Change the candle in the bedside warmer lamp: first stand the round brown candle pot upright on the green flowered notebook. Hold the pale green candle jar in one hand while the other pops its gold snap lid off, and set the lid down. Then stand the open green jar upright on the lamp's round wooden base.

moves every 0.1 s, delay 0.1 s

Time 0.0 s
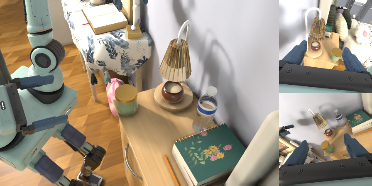C547 R450607344581526552540539417094e333582338 L492608458542534416411497454094e407573465

hold
L502506496500499500500
L506516490500496500500
L510529482500493499500
L514539475500491499500
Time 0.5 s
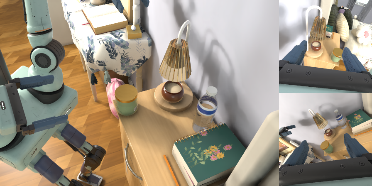C547 R450607344581526552540539417094e333582338 L494612455545534417413497452094e407573465

L516546471500489499500
L517549470500488499500
L518550470500488499500
L518551469500488499500
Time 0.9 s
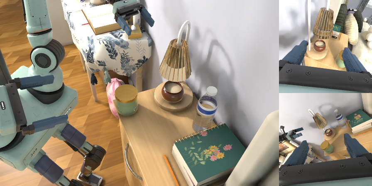C547 R450607344581526552540539417094e333582338 L500628445556532424420498440094e406573464

L518551469500488499500
L517551469500488499500
L518550469500489500500
L519550470500489500500
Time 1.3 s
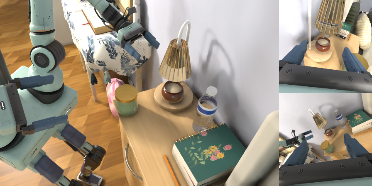C547 R450607344581526552540539417094e333582338 L507647433567531433430499429094e415574465

L520548471501490499500
L521545473501491499500
L520537478501494499500
L518528483500496499500
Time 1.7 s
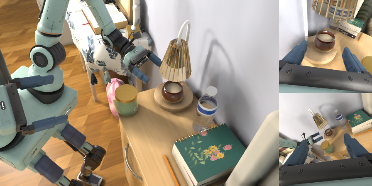C547 R450607343581526552540539417094e333582338 L515666421575531442439500421094e442579458

L512516490
L506507495
hold
hold
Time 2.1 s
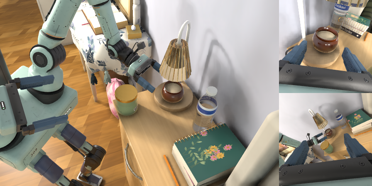C547 R450607344581526552540539417094e333582338 L518671419577531443440500420094e449582455

L501500499
L507502494500499501500
L514504488500497501500
L519507484500496500500
L520508484500496500500
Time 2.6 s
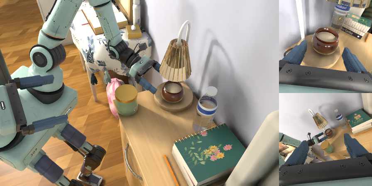C547 R450607344581526552540539417094e333582338 L521671417577531444442500419094e450583454

L519507486500497500500
L516506489500497500500
L513505491
L511504493500498500500
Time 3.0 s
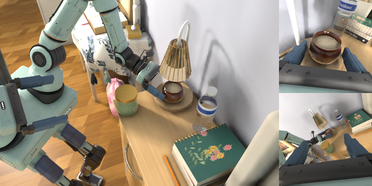C547 R450607344581526552540539417094e333582338 L528674412579531448445500416094e456586449

L510504493500498500500
L509503494500498500500
L506502496
hold
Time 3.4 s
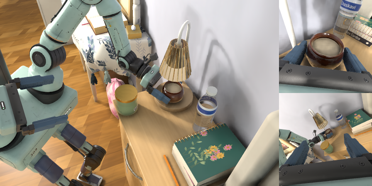C547 R450607344581526552540539417094e333582338 L532675409581531450447500415094e459587446

hold
L500500500
L500500500500500500460
L500500500500500500460
L500500500500500500460
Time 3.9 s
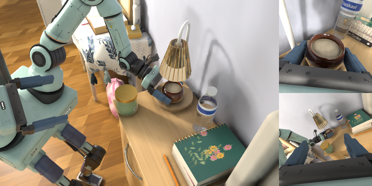C547 R450607344581526552540539417094e333582338 L533676409581531450448500415089e459588446

L500500500500500500490
L499497501500500500490
L497492503500500500490
L496489503
hold
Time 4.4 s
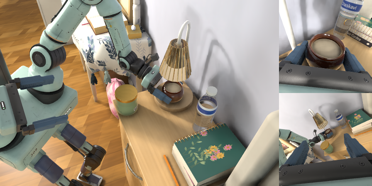C547 R451607344581526552540539417094e333582338 L532675409581531450448500415089e458587447

L498496500
hold
L500499500
hold
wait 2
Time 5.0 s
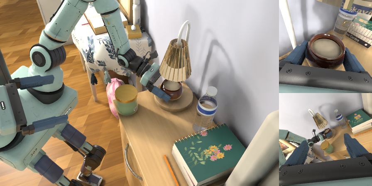C547 R450607344581526552540539417094e333582338 L531673409581531450448500415089e456586448

L490496504500503500500
L479491508500506500500
L469485514500509500500
L463482518500511500500
L458476521500513500500
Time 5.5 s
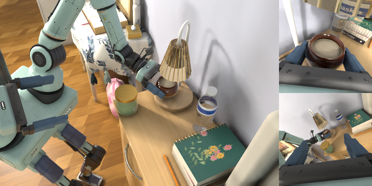C547 R450607344581526552540539417094e333582338 L523669413577531444441500419089e448581454

L454471521500515500500
L453464509500516500500
L456461493500517500500
L464462472500516500500
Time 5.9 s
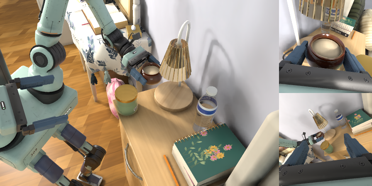C547 R451607344581526552540539417094e333582338 L509660418567531432429500430089e433576461

L473467457500514500500
L486475446500509500500
L499483441
L512491441500498500500
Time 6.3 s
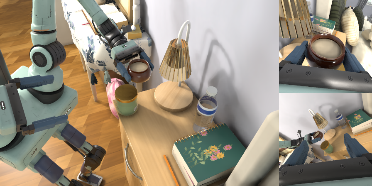C547 R450607344581526552540539417094e333582338 L498647402554531422417500444089e419574465

L523497443500494500500
L531502446500491500500
L537504449499490500500
L541506453499489500500
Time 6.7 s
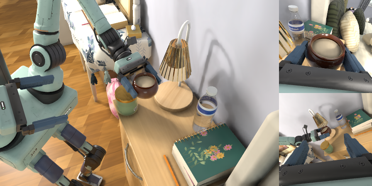C547 R450607344582526552540539417094e333582338 L507646381559532426422500438089e433575457

L542506457500489500500
L533506469500492500500e530509469
L521504480500495500500e514503472
L513502489500497499500e503499474
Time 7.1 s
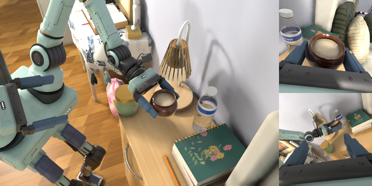C547 R451607343581526552540539417094e333582338 L520648368566532432429499430089e444578448

L511500492500497499500e499498475
L511500492500497499500e498498475
L511500491500497500500e498499475
L511501491500497500500e498500475
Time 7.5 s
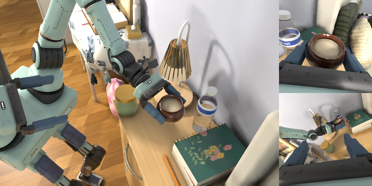C547 R450607344581526552540539417094e333582338 L525648364569531435431499427089e445578439

L511501491500497500500e498501476
L513501489500497500500e498502471
L524504480500494500500e495507446
L537506469500491500500e491517419
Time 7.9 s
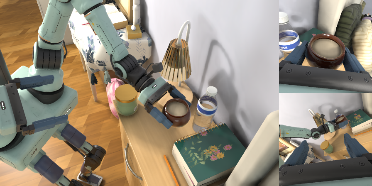C547 R450607344581526552540539417094e333582338 L530649360572531438435499424089e444579424

L545507463501489499500e489530407
L546507464500489499500e491539414
L541510471500490499500e497542432
L535513479500492499500e503540450
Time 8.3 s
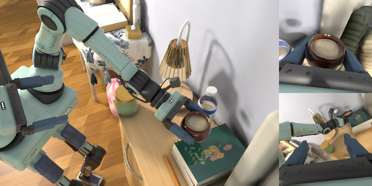C547 R451607343581526552540539417094e333582338 L544652349578532447444500417089e442587399

L527515487500494500500e505534465
L519516493499496500500e505529475
L512516497e504523482
L507516499e502519486
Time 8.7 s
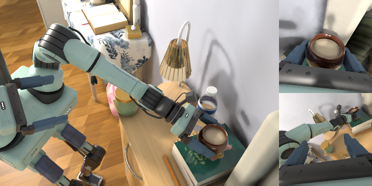C547 R451607343582526552540539417094e333582338 L555656342582531453451500413089e443600384

L504514499500499500500e500515488
L502513500e499513489
Le499508493
L500503501
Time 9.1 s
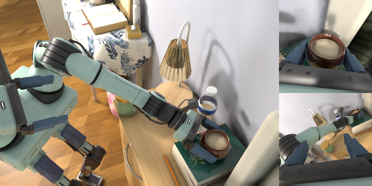C547 R451607343581526552540539417094e333582338 L557662342583531454452500412089e444606379

hold
hold
L500500500500500500500
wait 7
L500500500500500500510
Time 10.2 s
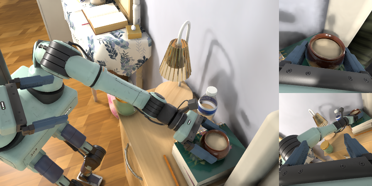C547 R450607344581526552540539417094e333582338 L557662342583531454452500412089e444607379

hold
L498499501
L491497506
L481494511e483488499
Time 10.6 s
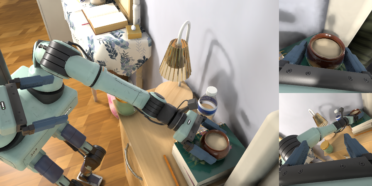C547 R451607343581526552540539417094e333582338 L556662342583531454452500412094e443606379

L471490515500501500500e472485497
L464488518501502500500e468481499
L457488524501505500500e469474508
L452490529500509501500e475468518
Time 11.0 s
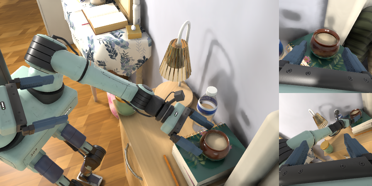C547 R450607343581526552540539417094e333582338 L545658348582531453450500413094e435602378

L451493535500512501500e483466527
L451495538500514501500e491467533
L452497540501516500500e498469537
L453498541501517500500e505469546
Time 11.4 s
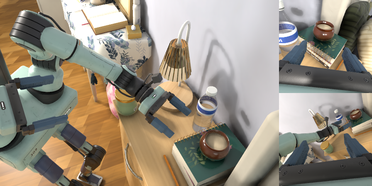C547 R450607344581526552540539417094e333582338 L525655362573532439436500423094e427587390

L454499542500518500500
L454499543500518501500
L455499545500518501500
L457498546500518501500e510486544
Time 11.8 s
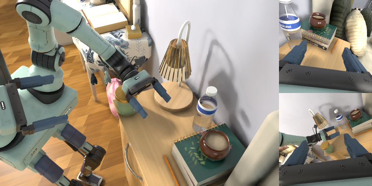C547 R450607344581526552540539417094e333582338 L508655378558532425421500439094e430577408

L459499548500518500500e512491539
L460500549500518500500
L460501550500517500500
L461505550500516500500
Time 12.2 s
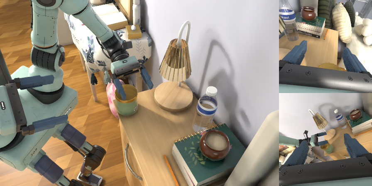C547 R450607344581526552540539417094e333582338 L492655396540532414409500458094e434575422

L465515548500513500500
L472525543500510500500e520504573
L483530531499506500500e510508589
L492530519500504500500e496515602
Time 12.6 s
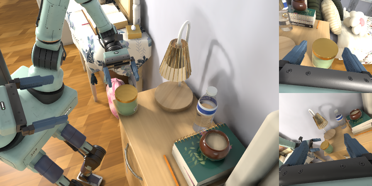C547 R450607343581526552540539417094e333582338 L482661410529531410405500470094e439575437

L497528511e487525601
L499528508501501499500e489532587
L500528506
L500525503
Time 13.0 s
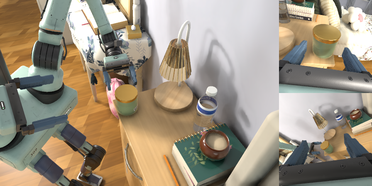C547 R450607344581526552540539417094e333582338 L481671414527531409404501472094e436583474

L500515501501500501500
hold
hold
L500499500500500500500
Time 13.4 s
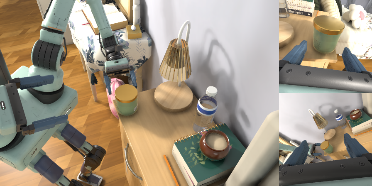C547 R450607344581526552540539417094e333582338 L481676415526531409404500472094e436591486

hold
L501500497
L503503488
L505505480
L507506476499501500500
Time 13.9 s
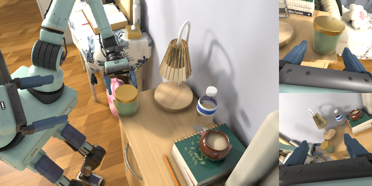C547 R450607343581526552540539417094e333582338 L481677413527531409404500472094e437592486

R502503503499499500500 L507507476
R508509509497496500500 L506507479
R516517517494492501500 L504506483
R523525524491488501500 L504505486
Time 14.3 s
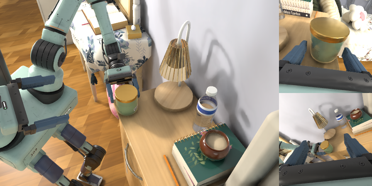C547 R452609345580528553542537417094e336581336 L484679404526530408404500473094e443601492

R528530529489485501500 L504504487e510509502
R530534532489484500500 L504504488
R531535533488483500500 L503503490
R531534532488483500500
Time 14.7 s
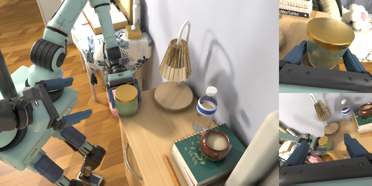C547 R461619355570535562555528422094e348577330 L485681399526530408404500473094e445604493

R530533532488483499500 L500501498500500500460
R530533531489483499500 L500501500500500500460
R530534531489483498500 L500500500500500500490
R530533531489483498500 L500500500500500500490
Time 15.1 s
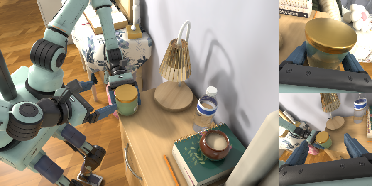C547 R472631367556545570572516432094e371575326 L485681398526530408404500473085e447606493

R528533530490483497500 L500497499500500500490
R527531528490483497500 L502490497
R524528525491485497500 L505483491
R519521519493489498500 L512482481
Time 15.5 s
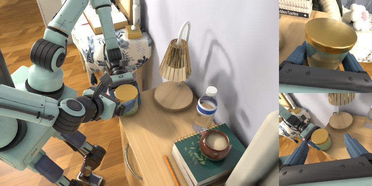C547 R484645380539554575587504451094e397579329 L486679397526531408404500473085e446603491

R513514513496493499500 L516485475
R507507507498496499500 L516488476
L511491482
L505495490
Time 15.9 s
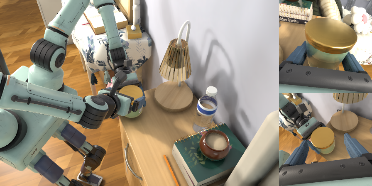C547 R489650384533557575591500460094e404581330 L491674389526531408404500473085e450603488

hold
hold
hold
R503505507
R505510513
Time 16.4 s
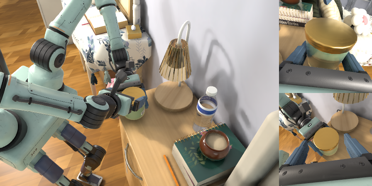C547 R489650384533557575591500459094e404581330 L492674387526531408404500473085e451604488

R507513517
R506511514
R505509512 L500499500
R505508511
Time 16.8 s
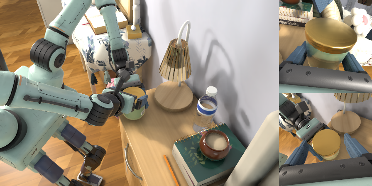C547 R491654389533557575591500460094e408582331 L492674387526531408404500473085e451604488

R505508511
R505508510
R503505507
hold
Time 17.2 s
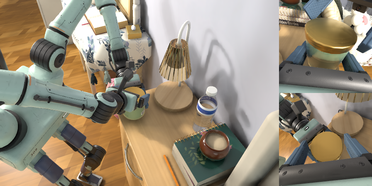C547 R493657393533557575591500460094e412584333 L492674387526531408404500473085e451604488

hold
hold
R500500500500501500460
R500500500500501500460
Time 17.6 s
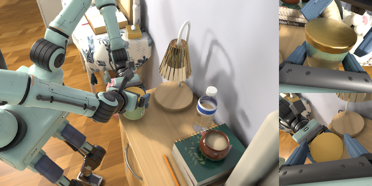C547 R493658394533557575591500459094e412584333 L492674387526531408404500473085e451604488

R500500500500500500460
R500500500500500500490
R500497500500500500490
R499492500500500500490
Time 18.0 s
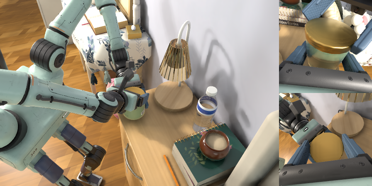C547 R493658394534557575591500459084e412584333 L492674387526531408404500473085e451604488

R500487500
R500483500
R500485499
R499486500
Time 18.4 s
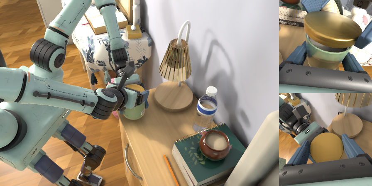C547 R493653394534557575591500459084e410582333 L492674387526531408404500473085e451604488

R500489500
hold
R500498500
hold
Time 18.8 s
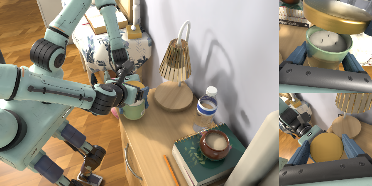C547 R493650394534557575591500459084e409582334 L492674387526531408404500473085e451604488

hold
L506498505500496500500e497496498
L512498510500492500500e495494498
L519497516500488500500e493492498
L524496519500485500500e492490498
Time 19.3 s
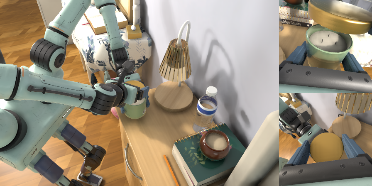C547 R493650394534557575591500459084e409581334 L494674389530531410405500469085e450602488

L528495522500483500500e492488494
L530496524500482500500e493487491
L530496524499481499500
R500501500 L530497524500481499500
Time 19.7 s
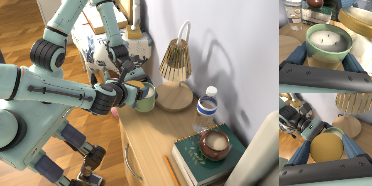C547 R493650394534557575591500459084e409582334 L505672398550531419415500447085e447597485

R500510500 L529497523500482500500
R500522500 L527498521500484500500
R500536500 L522499516500487500500
R500545500 L516499512500490500500
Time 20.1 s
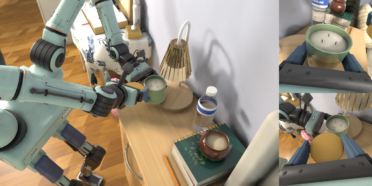C547 R493653394534557575591500459084e410582333 L515672406565531431427500431085e447595482

R500548500 L509499506
R500545500
R500538500
R499530500
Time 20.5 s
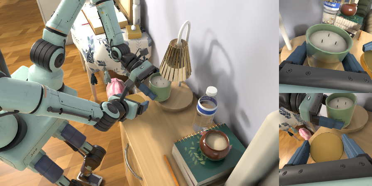C547 R493670395533557575591500459084e418589331 L519672409571531437434500425085e448594481

R499523500
R499518500
R500515500
R500513500 L500499500500500499500
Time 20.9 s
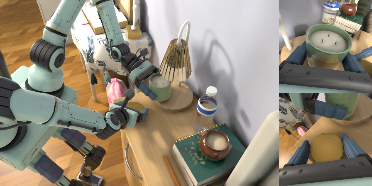C547 R493680394534557575591500459084e423594330 L519672409571531437434500425085e448594481

R500512500
R500511500
R500507500
hold
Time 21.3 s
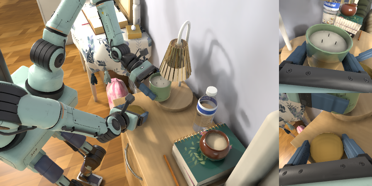C547 R493684395534557575591500459084e426597329 L519672409571531437434500425085e448594481

hold
R500500500500500500500
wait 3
R500500500500500500510
hold
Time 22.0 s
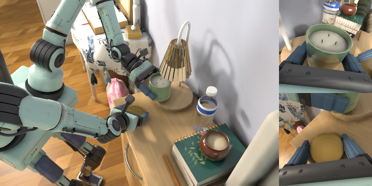C547 R493685395534557575591500459085e426597329 L519672409571531437434500425085e448594481

hold
R498496496 L508499500499498500500
R495491490499500500500 L518498499499495500500
R493485485 L525499498500493500500
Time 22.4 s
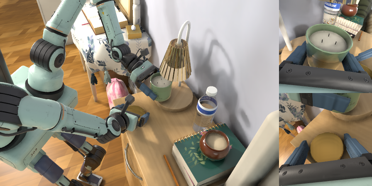C547 R492683393534557575591500459094e425596328 L522672409573530438435500424085e449595481

R492482482 L525500499500492500500
R490479478 L520502500500493500500
R487477474 L515504502500495500500
R486475470 L511505502500497500500
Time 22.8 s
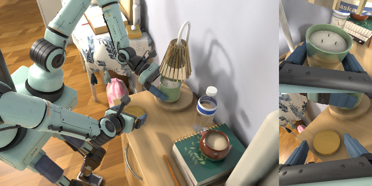C547 R489677387534558574591500459094e419592327 L529672408577531445442500419085e453597479

R485475469 L507507502500498500500
R487480473 L503508501
R490485480 L501509501
R495491489 L500506500
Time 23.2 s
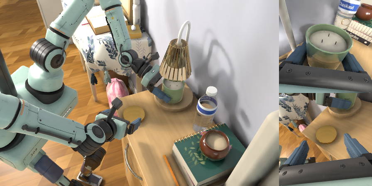C547 R484669376534558574591500459094e409586325 L532675409579531447444500417085e456600480

hold
hold
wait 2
L500499500500500500500
hold
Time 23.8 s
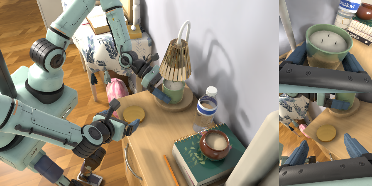C547 R484667374534558575591500459094e407585324 L532676409579530447444500417085e457602480

hold
hold
L500500500500500500510
hold
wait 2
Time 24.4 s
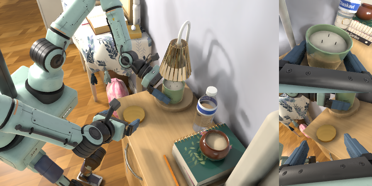C547 R484667374534558575591500459094e407585324 L532676409579530447444500417094e457602480

L498500501
L492499505
L485497510
L480494515
L476492517501501501500
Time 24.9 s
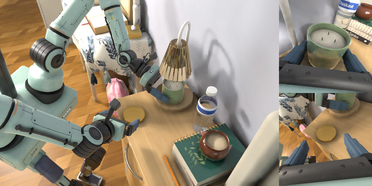C547 R484667374534558575591500459094e407585324 L529675411579530447444500417094e453598481

L473489517502504503500
L471486518504507504500e465461478
L472486518505509505500e468455454
L473489516505510506500
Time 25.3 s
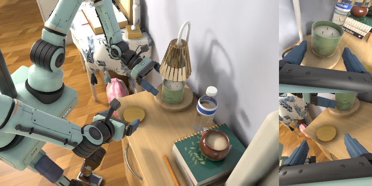C547 R484667374534558575591500459094e407585324 L520671417576534444441500420094e444589477

L476492512504509506500e489467421
L480494509503508506500
R500500500 L487493505502505503500
hold
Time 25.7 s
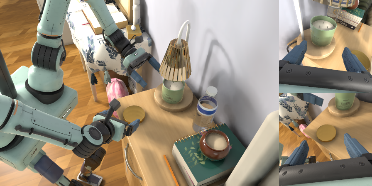C547 R484667374534558575591500459094e407585324 L511668422566543438432500427094e438576452

hold
hold
hold
hold
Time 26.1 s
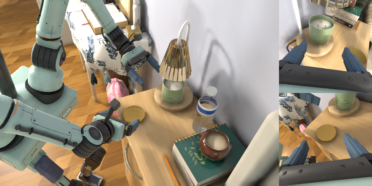C547 R484667374534558575591500459094e407585324 L509667423565544438431500428094e438575447

hold
hold
hold
hold
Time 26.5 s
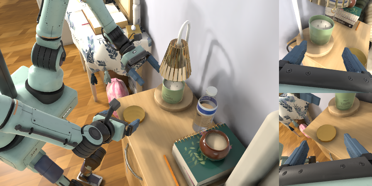C547 R484667374534558575591500459094e407585324 L509667423565544438431500428094e438575447

hold
hold
hold
hold
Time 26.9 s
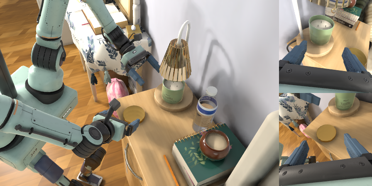C547 R484667374534558575591500459094e407585324 L509667423565544438431500428094e438575447

done
